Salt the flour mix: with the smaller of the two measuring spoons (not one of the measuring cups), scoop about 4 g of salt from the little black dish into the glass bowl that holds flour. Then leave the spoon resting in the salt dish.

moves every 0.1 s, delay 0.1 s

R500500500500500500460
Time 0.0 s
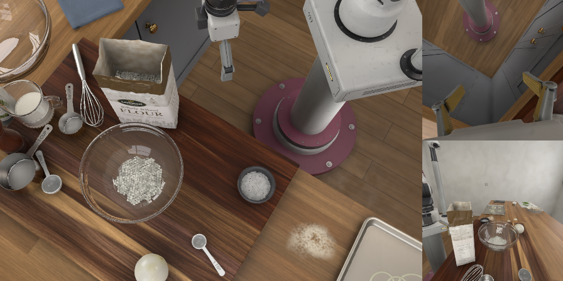C571 R505717380500600500522500402144

R500499496498502501460
R500497489496506501460
R500493480492511502500
R500490471489516503460
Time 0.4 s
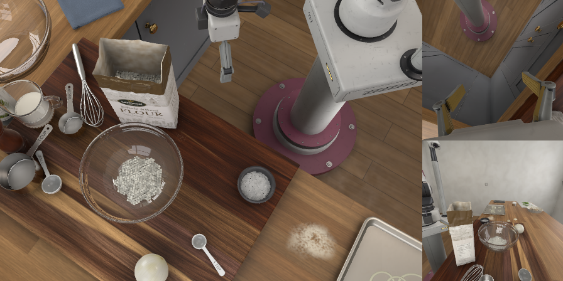C571 R505717378499600497518497402134

R499487463485520504460
R498484457483524503460
R497482454481525503460
R497482454480526502483
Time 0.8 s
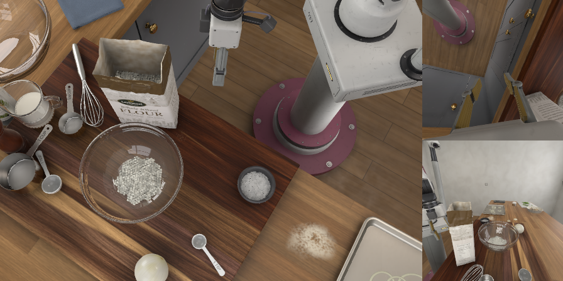C571 R504711362491597478489477403049

R497483454480526502500
R498484453481527501500
R498486453481527500500
R498487452481527499500
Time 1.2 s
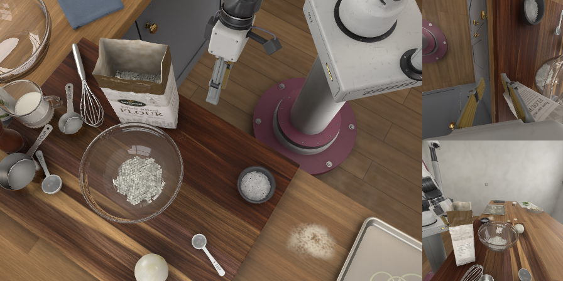C571 R504705345479590461460456420046

R498490453481527499500
R498492453482527498500
R499494455483527498500
R499495456483527497500
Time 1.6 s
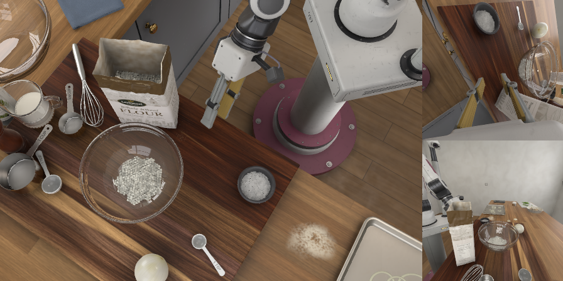C571 R503702329466581452436443449046

R499497458484528497500
R499498460485529497500
R500497461486529497500
R500497462486529497500
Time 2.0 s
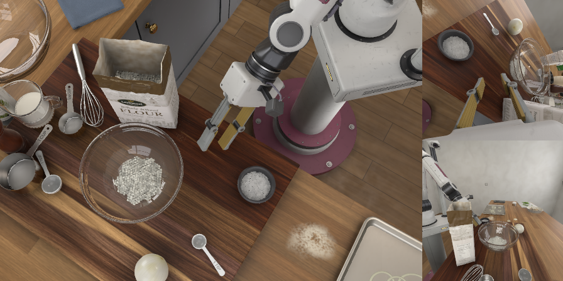C571 R503702316454574451423439481046

R501496463487529497500
R502497464487530497500
R504497466487530497500
R505497467487530497500
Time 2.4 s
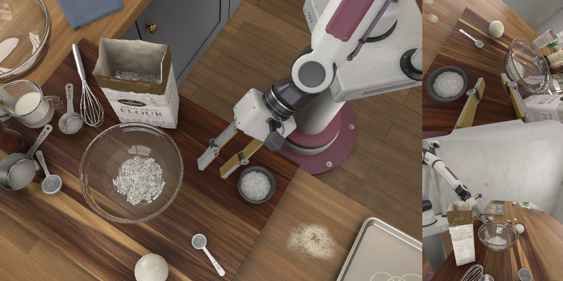C571 R503701303440569460421443520046

R506497468487529496500
R508498469487529496500
R510498469487529495500
R511499469487529495500
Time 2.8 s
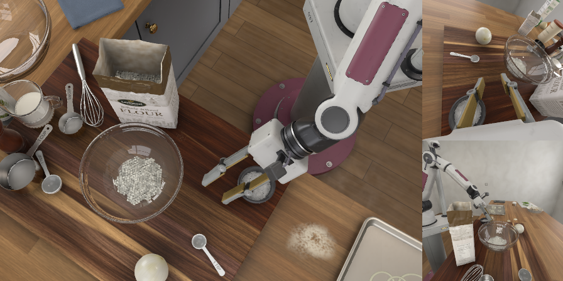C571 R506700290430567475435454560046

R512499470487528494500
R512500471487528494500
R512500471486528493500
R513502471486528493500
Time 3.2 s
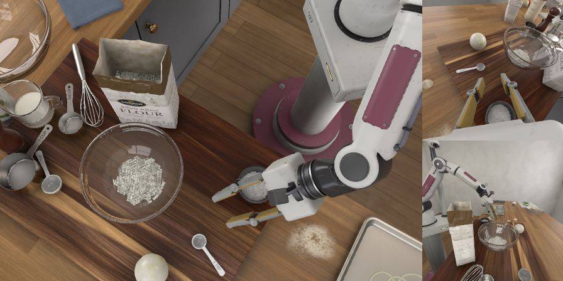C571 R511700279429570489458471586046

R513502472486528493500
R513503473487528493500
R512504476487527492500
R513505478488525492500
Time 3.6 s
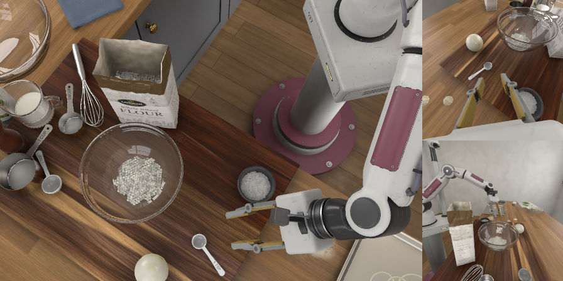C571 R516701270434576502489489599046

R512504482490521493500
R510504486492516495500
R506503491495510497500
hold
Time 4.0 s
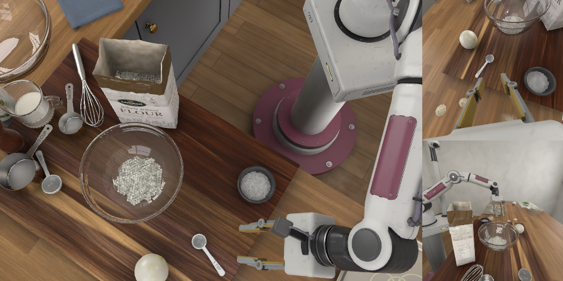C571 R520702264441581507511500599046

hold
hold
R493500501
R484501502500500500500
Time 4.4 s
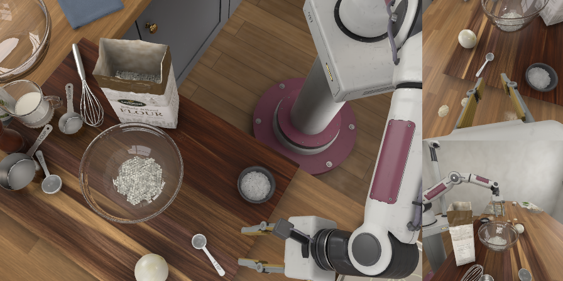C571 R520703264441581507512500599046

R473503504500501500500
R465505505
R461507506500501500500
R460509506
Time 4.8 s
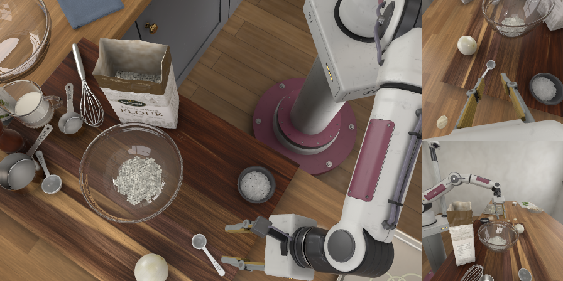C571 R508704266442581508513500599046

R464511505
R470513504
R479515503
R488516502
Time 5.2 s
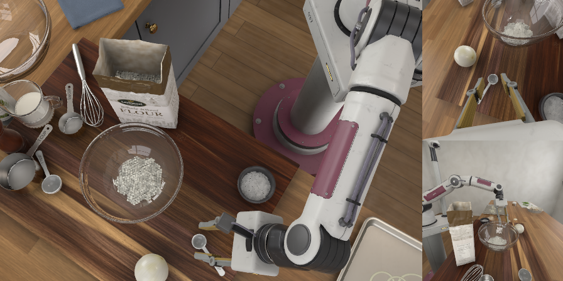C571 R497709267442581508514500599046

R495513500
R499508500
hold
hold
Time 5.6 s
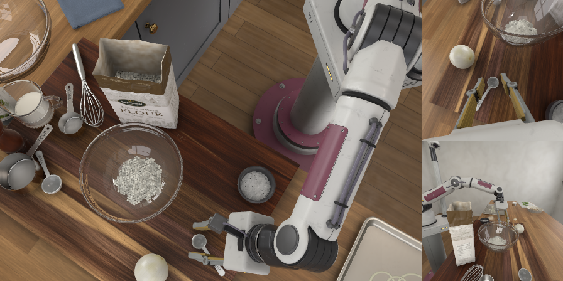C571 R495712267442581508514500599046

hold
R500500500500500500460
R500500500500500500460
R500500500500500500460
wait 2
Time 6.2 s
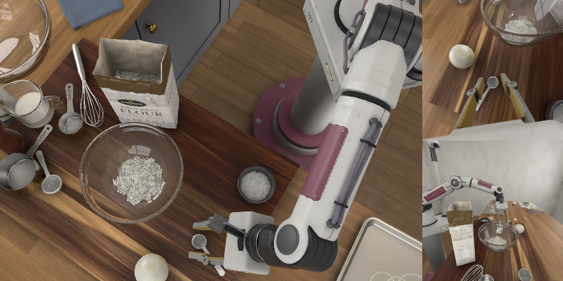C571 R495712267442581508514500599030

R500500500500500500470
hold
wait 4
R499490500499498500500
R499479500498496499500
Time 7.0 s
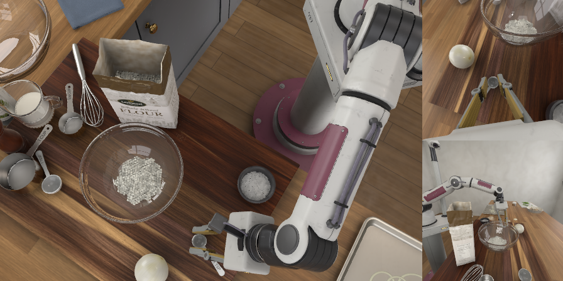C571 R495712267442581508513500599028

R498466502498490499500
R498464503498483498500
R497474506499477499500
R497490507500473500500
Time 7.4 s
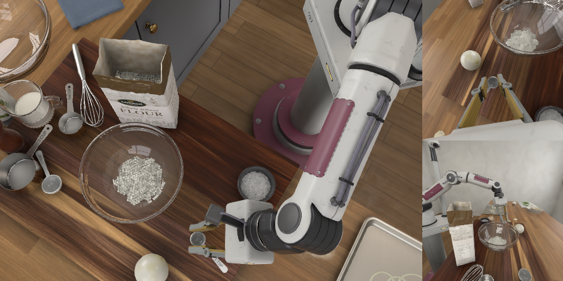C571 R494700268443582495495502600028

R499504509500471501500
R500510510500472501500
R501518510500476501500
R501525507501482501500
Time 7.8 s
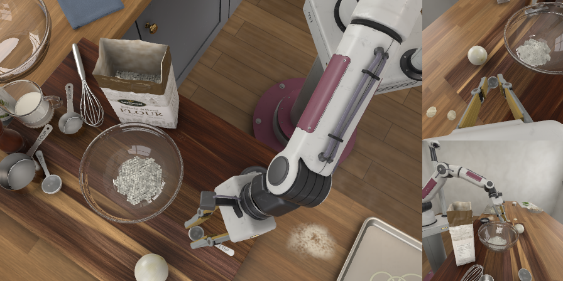C571 R494702271446581478465502594028

R500526504502489501500
R500521502
R500514501
R500509500500500500518
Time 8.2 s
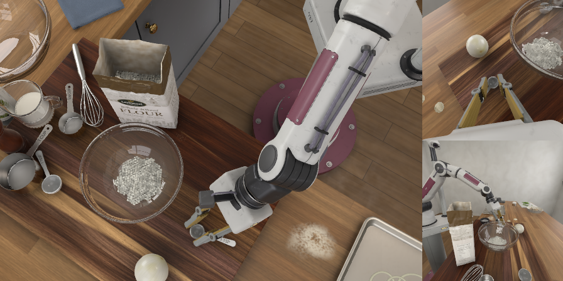C571 R494711273448581473453500588028

hold
hold
hold
hold
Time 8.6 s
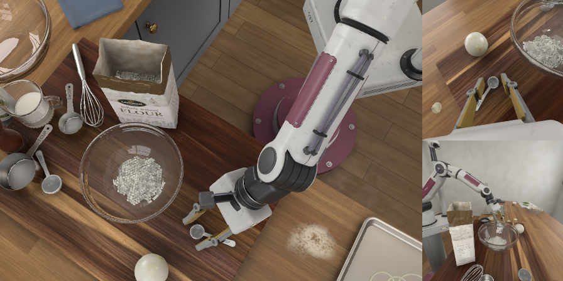C571 R494712272448581473453500588046

hold
R502491498500501500500
R505482496501504500500
R513476491502509502500
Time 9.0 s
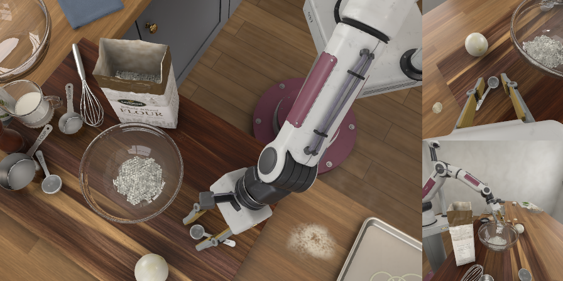C571 R495710272447581473454500589046

R521477487504514503490
R530484482505520507500
R535490481505524510483
R540496481503526514500
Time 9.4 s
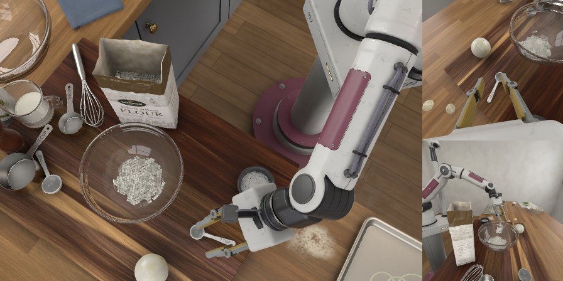C571 R504703267438578490475492597039

R541497484501526517500
R542499487499525519500
R542499490498524520500
R539499493497521519500
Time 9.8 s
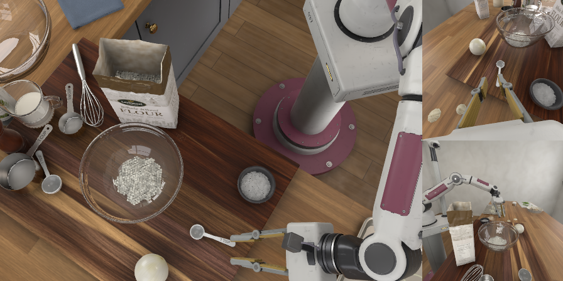C571 R517702262425565509504491599029

R535500496497518518500
R528501498497514515500
R521502499497510511500
R511501500498506506500
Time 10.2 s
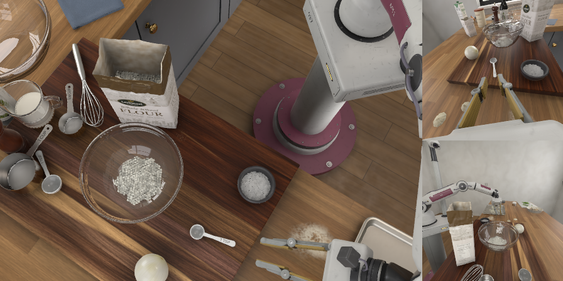C571 R530702261416549524527499596029

hold
hold
R500500500
hold
R499501500
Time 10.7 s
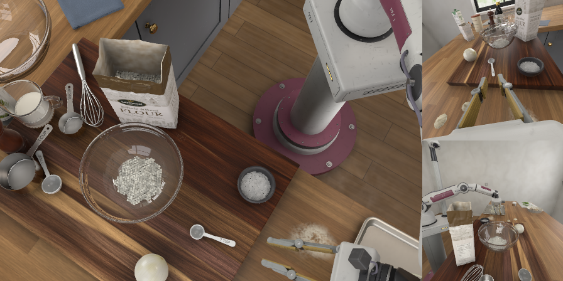C571 R531702261416547526530500595029

R493503502
R485506505
R475509508
R468512510
R465514511500499500500
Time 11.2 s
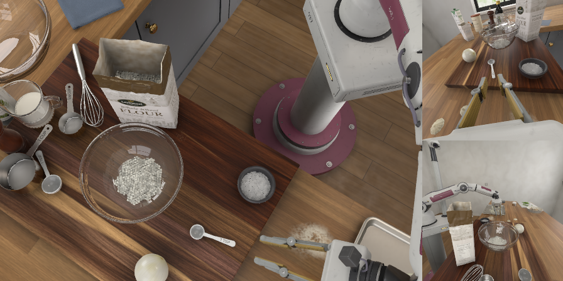C571 R525705262416547526530500596029

R466515511
R472516509
R478516507
R485514504
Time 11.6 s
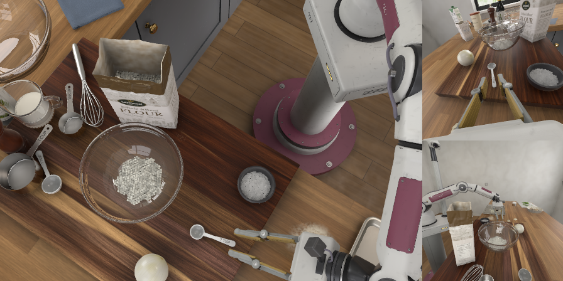C571 R514710266416547526529500596029

R491511503
R496509501
hold
R500503500
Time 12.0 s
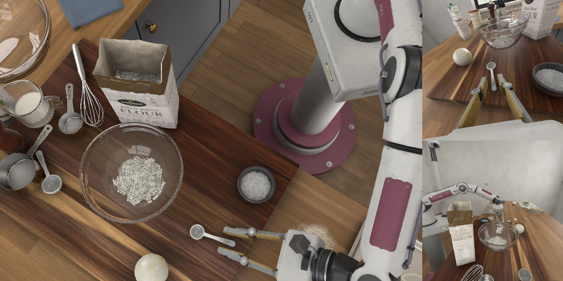C571 R511714267415547525529500596029

hold
R500501500500500500471
hold
hold
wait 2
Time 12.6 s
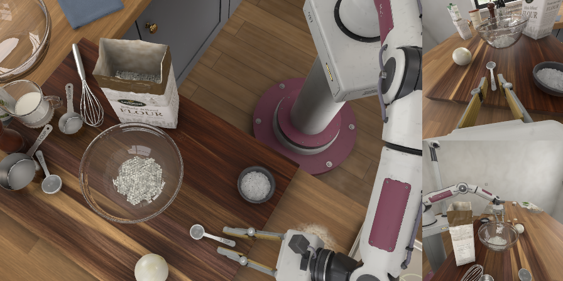C571 R511714267415547526529500596029

hold
hold
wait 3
R502491501497501499500
R504480503494502497500
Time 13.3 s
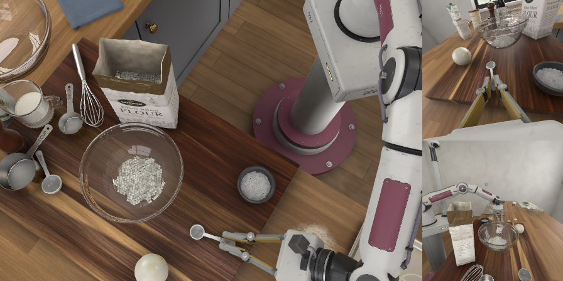C571 R511714267415547526529500596010

R507464508488503494500
R511456512483505491500
R516458517477507489500
R520466520474508487500
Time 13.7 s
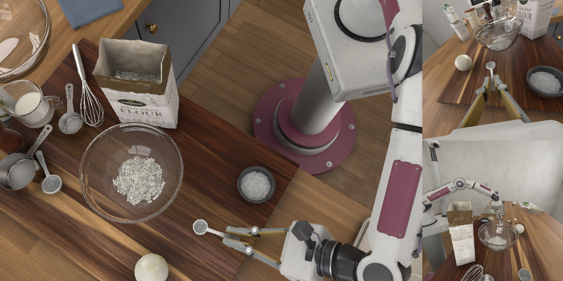C571 R513702270420557521533513593010

R522472522472509486500
R522473522472509486500
R522471521471509486500
R522470521472509486500
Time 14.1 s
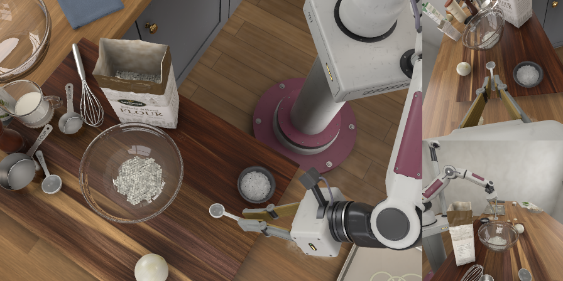C571 R521692278432574506547537580010

R522475521472509486500
R523485520473510485500
R522500519476511485500
R522512517479510485500
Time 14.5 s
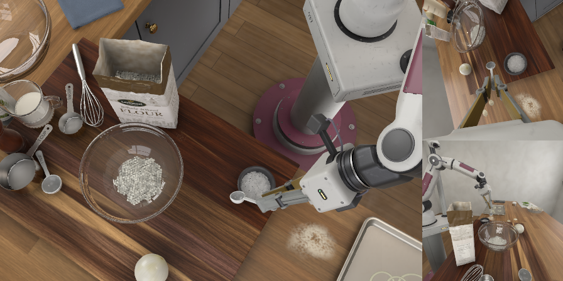C571 R529684285446583485563552558010

R518518514485509487500
R513517511489507490500
R507511506
hold
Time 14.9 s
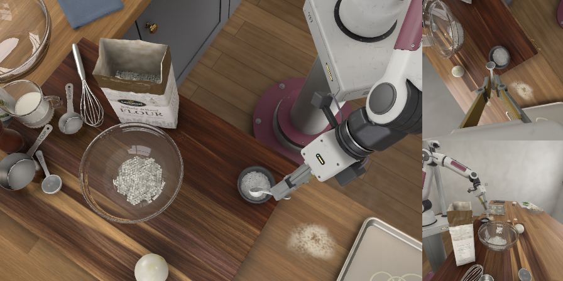C571 R535689289455586475575551542010

R501501501500500499500
hold
R500500500
hold
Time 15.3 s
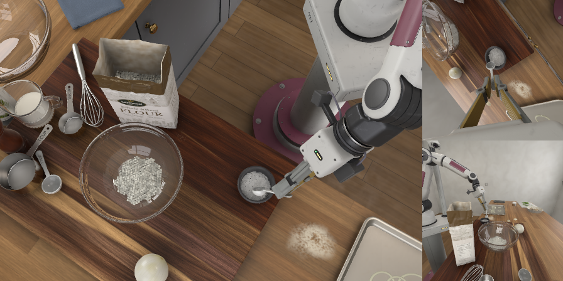C571 R535690290457587474577550540010

R500503500
R500508500
R500514500
R500517500
R499518502
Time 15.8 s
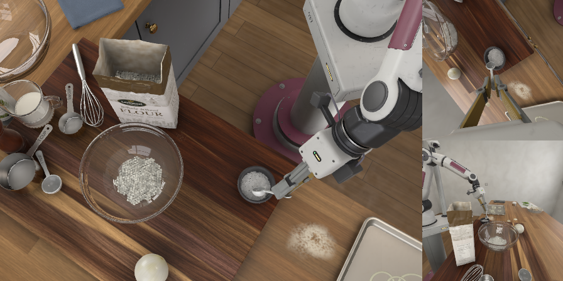C571 R535692290457587474577550540010

R499516504
R499512508
R499506510
R499504512504497501500
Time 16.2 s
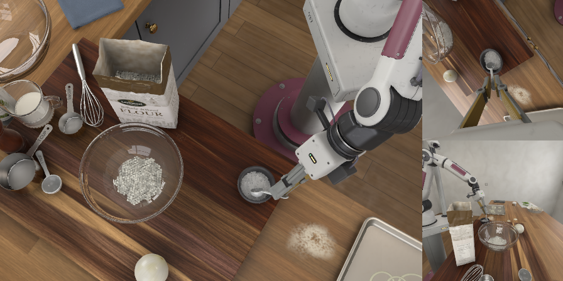C571 R535698292457586474577550540010

R500503511508494501500
R501504508513491503500
R502504505517490503500
R503504501519489504500
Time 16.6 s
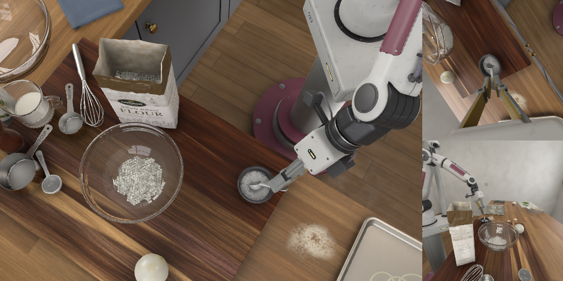C571 R535699295457588479572547551010

R503504499520489504500
R503504498520489504500
R503504497521490504500
R503503496521491504500
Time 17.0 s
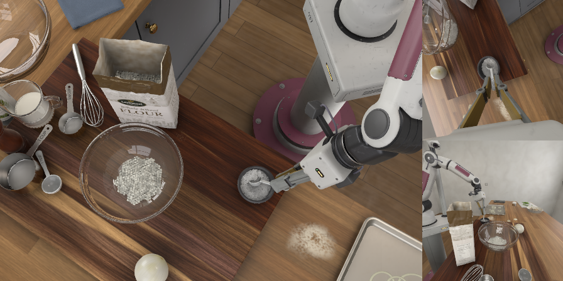C571 R536701295454589493562537569010

R503503495521491505500
R503503495521492505500
R504503494521493506500
R504503493521495508500
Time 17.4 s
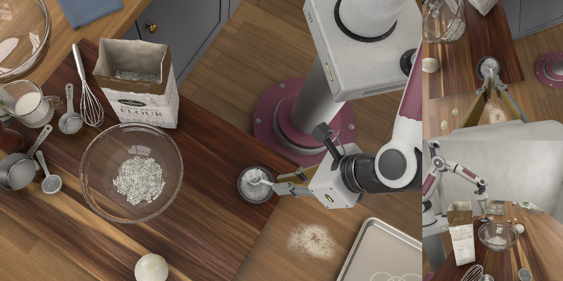C571 R537702294449586511552520583010

R504503492521496510500
R503502492521497511500
R503501492520498512500
R503500492519499512500
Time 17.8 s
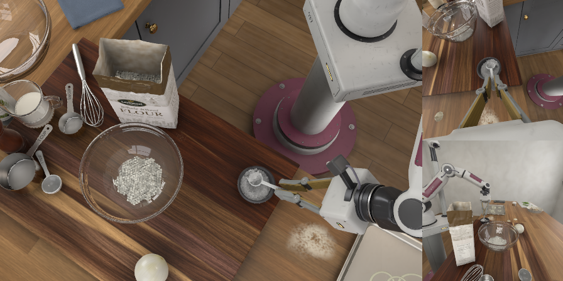C571 R539703291438572531546501589010

R503500493517499512500
R502499494513500510500
R501499496509500508500
R501499497505500504500
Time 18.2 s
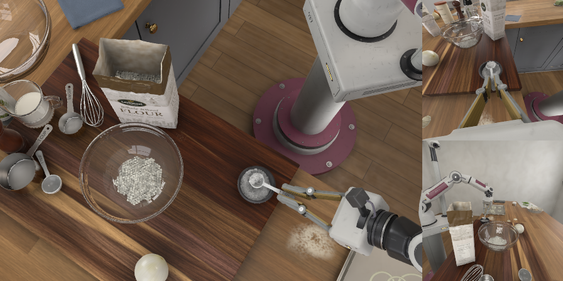C571 R540702289429556543546490588010

hold
hold
hold
hold
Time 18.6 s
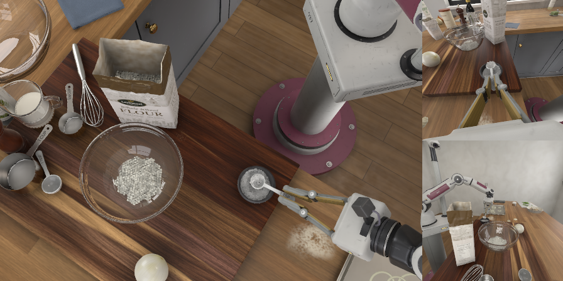C571 R540702288428553545546488588010

hold
hold
hold
R497492501
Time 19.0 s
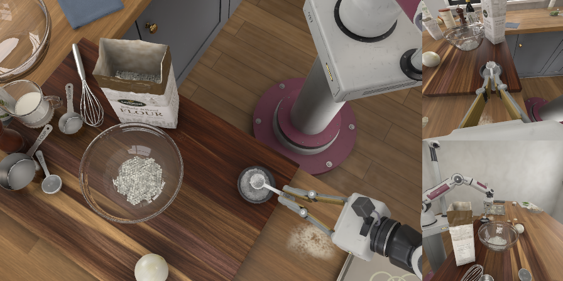C571 R540702288428553545546488588010

R493482502500499501500
R485469503500497500500
R477462504499496500500
R465459506498495500500
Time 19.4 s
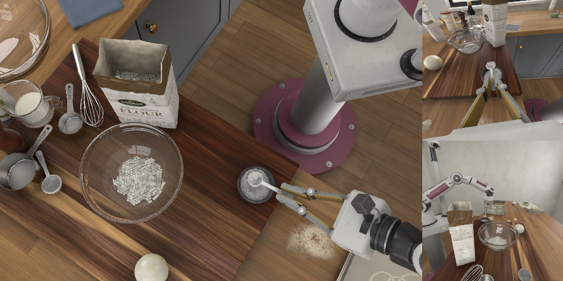C571 R537695289427553543544488589010

R455461507498495500500
R446467508497494500500
R442475508496494500500
R438483509495494500500
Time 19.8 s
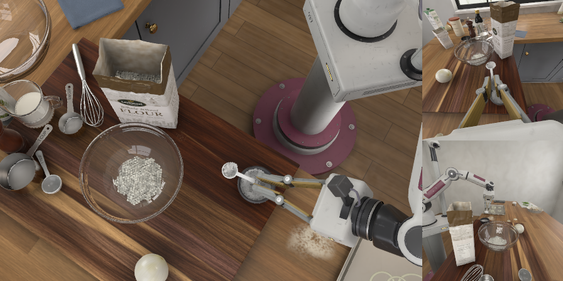C571 R520682291425555537539491592010

R438489509495495499500
R440494508495495499500
R446496507494495499500
R457499506495496499500
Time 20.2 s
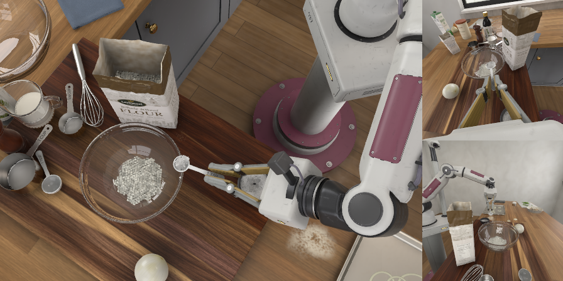C571 R498678294424558529533496594010

R468500504496497499500
R482501502
hold
R499500500
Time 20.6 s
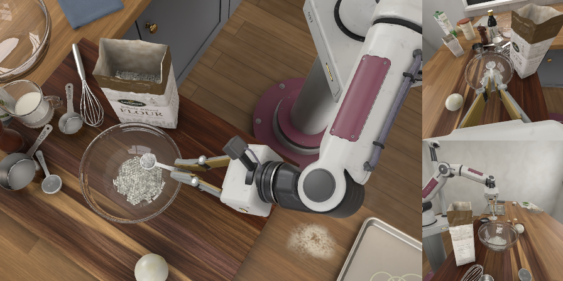C571 R487678295424560524530500595010

hold
hold
R498500501505497498500
R494499502512495495500
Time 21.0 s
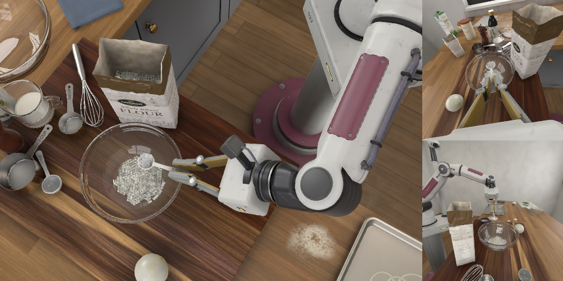C571 R487678295424560524529500596010

R490499503520491492500
R488499503526489490500
R488498504531486490500
R488499505533485490500
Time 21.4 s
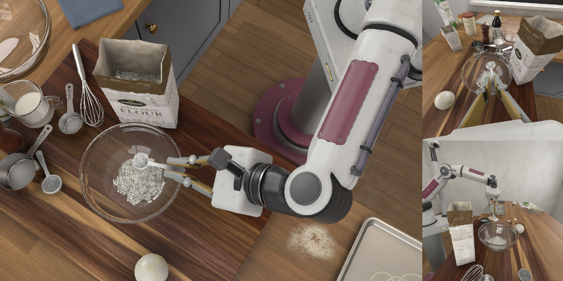C571 R485677296426561529520478596010

R489498505533485491500
R490499505533484492500
R492499505533484493500
R493499505534483494500
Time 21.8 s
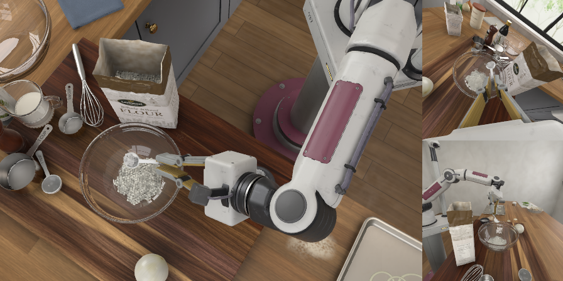C571 R480677298426554540495436577010

R494499505534483495500
R495499506533482496500
R496499506533481497500
R497499506532480497500
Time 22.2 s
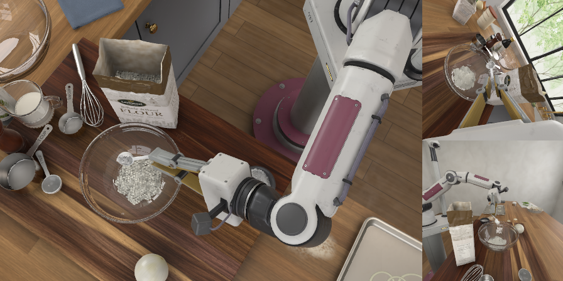C571 R478677300421543544479414546010

R497500506532480498500
R498499507531480500500
R498500507531479501500
R498499507531479502500
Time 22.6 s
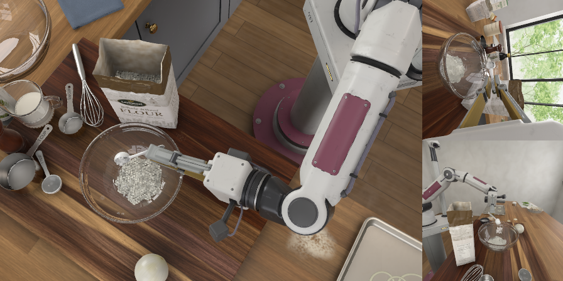C571 R477676302410525535472404497010

R498499507530478503500
R498499508530478503500
R497499508529477504500
R497499508527477505500
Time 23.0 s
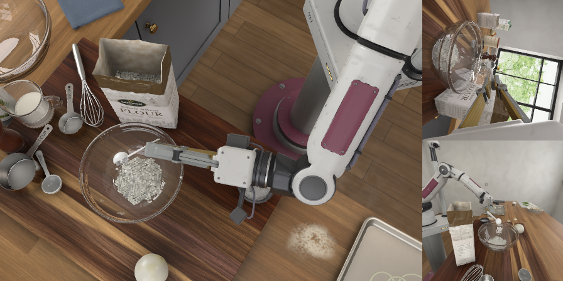C571 R476676305403513519481411460010

R497499507523480505500
R498499505518484504500
R499500503511491502500
hold
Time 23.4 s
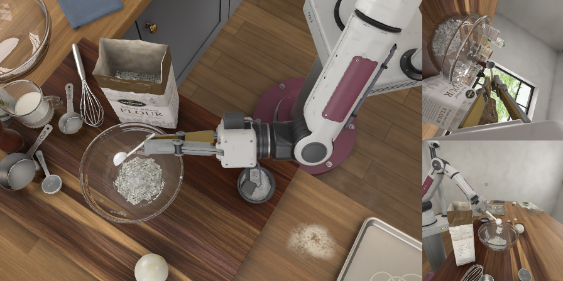C571 R475676307400504496500427432010

hold
hold
R503499500496500499500
R508499501492501497500
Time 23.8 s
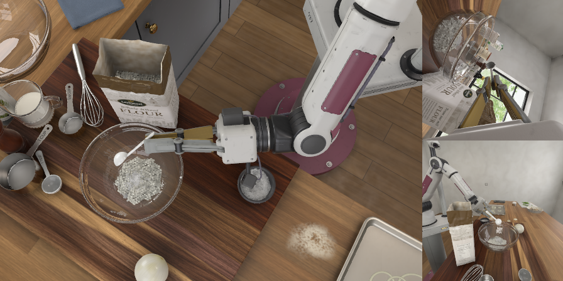C571 R475676308400504493503430429010

R514499501485502493500
R519499501480503491500
R524500500476503489500
R527500500474504487500
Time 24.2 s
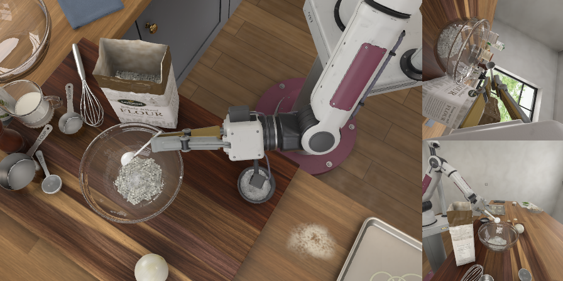C571 R479675308401509494496419441010

R529501500472505486500
R530502501471506486500
R531503500472506486500
R530503500472506486500
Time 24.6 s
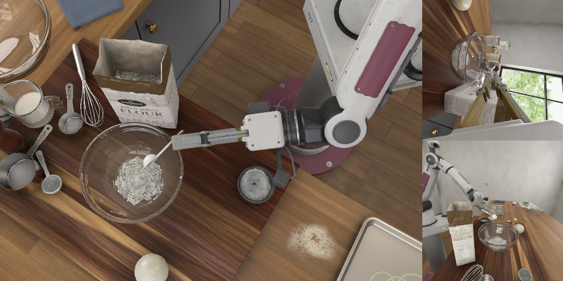C571 R491676308403525493477406476010

R530503499472506486500
R529504500472507485500
R530505500473507485500
R530506499473507484500
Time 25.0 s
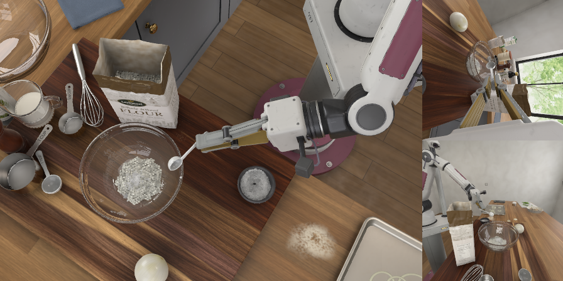C571 R502677308409539489460409511010

R530507499474508484500
R530509498474508483500
R530511498475508482500
R530512497475508482500
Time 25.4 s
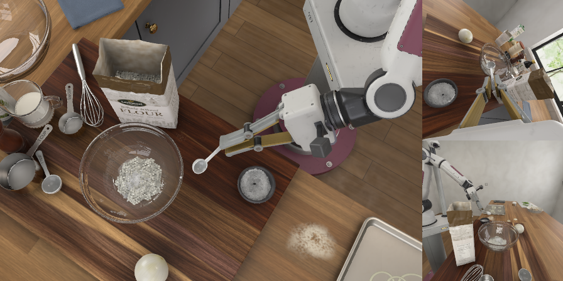C571 R512680308416552483446428543010

R531515497476509481500
R532517496477510480500
R533520496478510479500
R533522496479511479500
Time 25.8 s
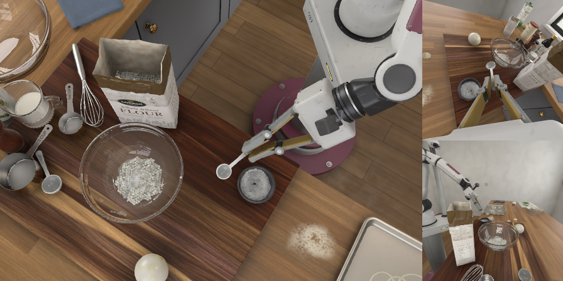C571 R524685307428564474439458567010

R532522497480511480500
R529520498483510482500
R523516498487508485500
R517512499491506489500
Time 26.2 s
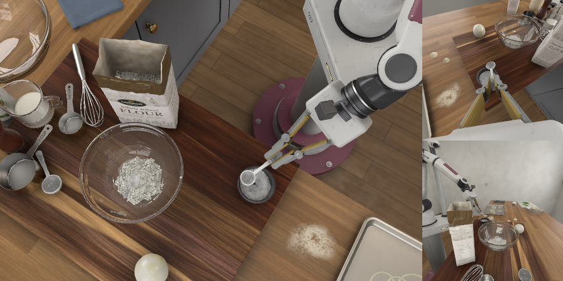C571 R535693306441573467443490581010

R509507499495504493500
R504503500
hold
hold
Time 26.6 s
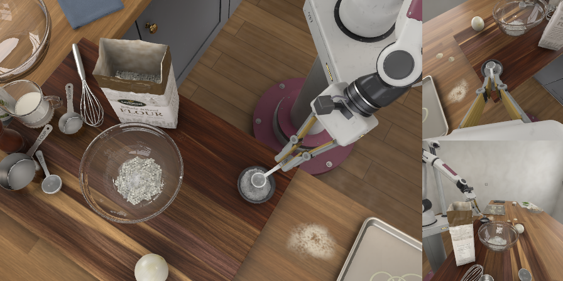C571 R538695305445576465446500584010

R498504499
R496508497
R494514496501499499500
R494517495
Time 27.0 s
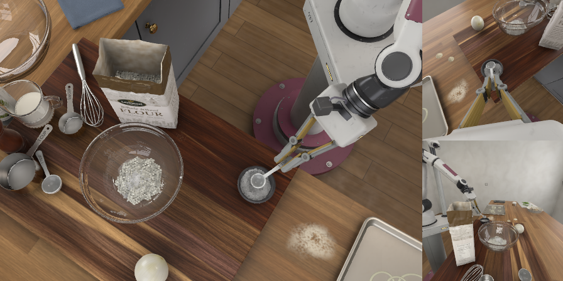C571 R537697305445576465446500584010

R494518496501500499500
R496516497500500499500
R497512498
R498507499500500499524
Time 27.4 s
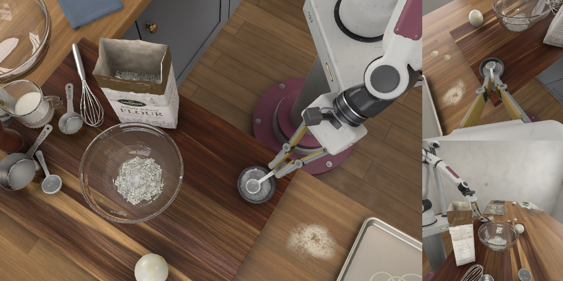C571 R536702304446577465446500584010

R499504499
hold
hold
hold
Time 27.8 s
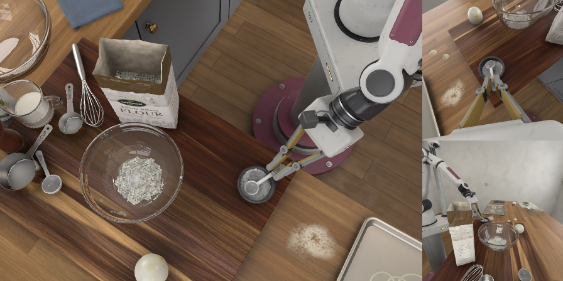C571 R535705303447577465446500584031

hold
hold
hold
R502494502
R505488503500500500509
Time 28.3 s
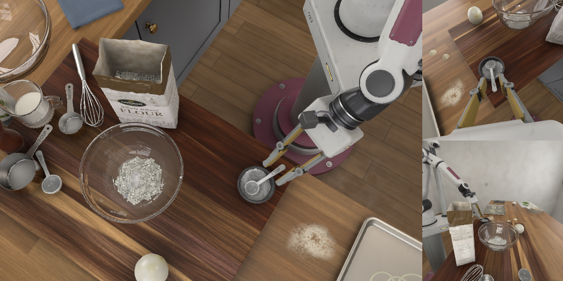C571 R535704303447577465446500584035

R509479506
R513471508500500500530
R516462510
R518458511500500500538
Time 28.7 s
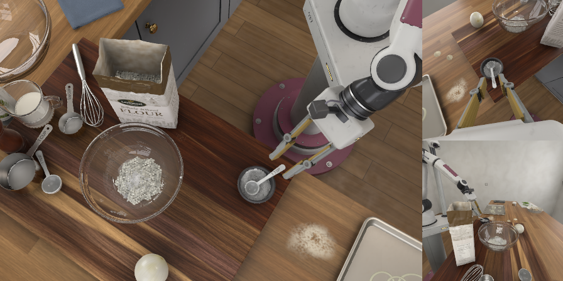C571 R539694306447577465446500584048

R517459511
R516464510
R512473507
R508482505
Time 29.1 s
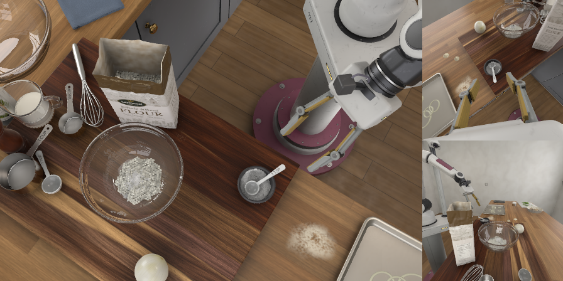C571 R545682309447577465446501584073

R504491502
hold
hold
hold
hold
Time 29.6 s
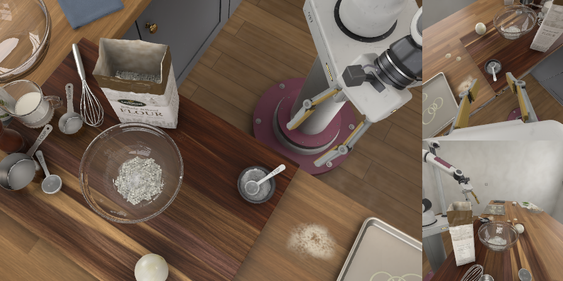C571 R546679310447577465446500584073

hold
hold
hold
hold
hold
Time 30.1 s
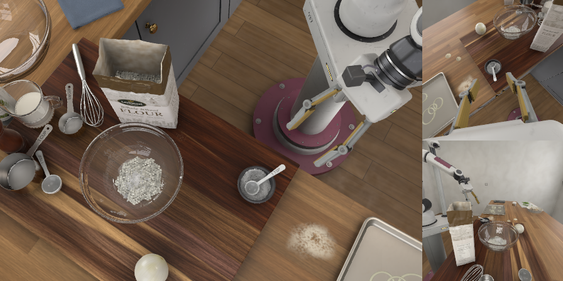C571 R546679310447577465446500584073

hold
hold
hold
hold
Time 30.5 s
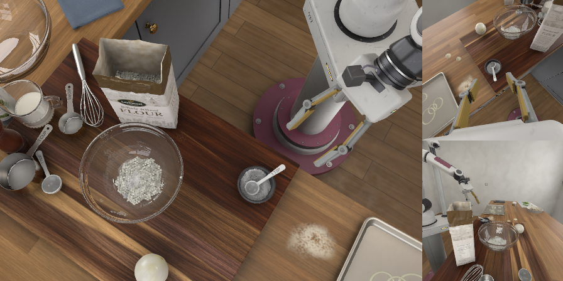C571 R546679310447577465446500584073

hold
hold
hold
hold
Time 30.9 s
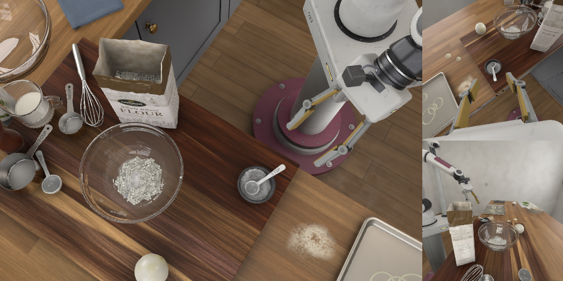C571 R546679310447577465446500584073

done
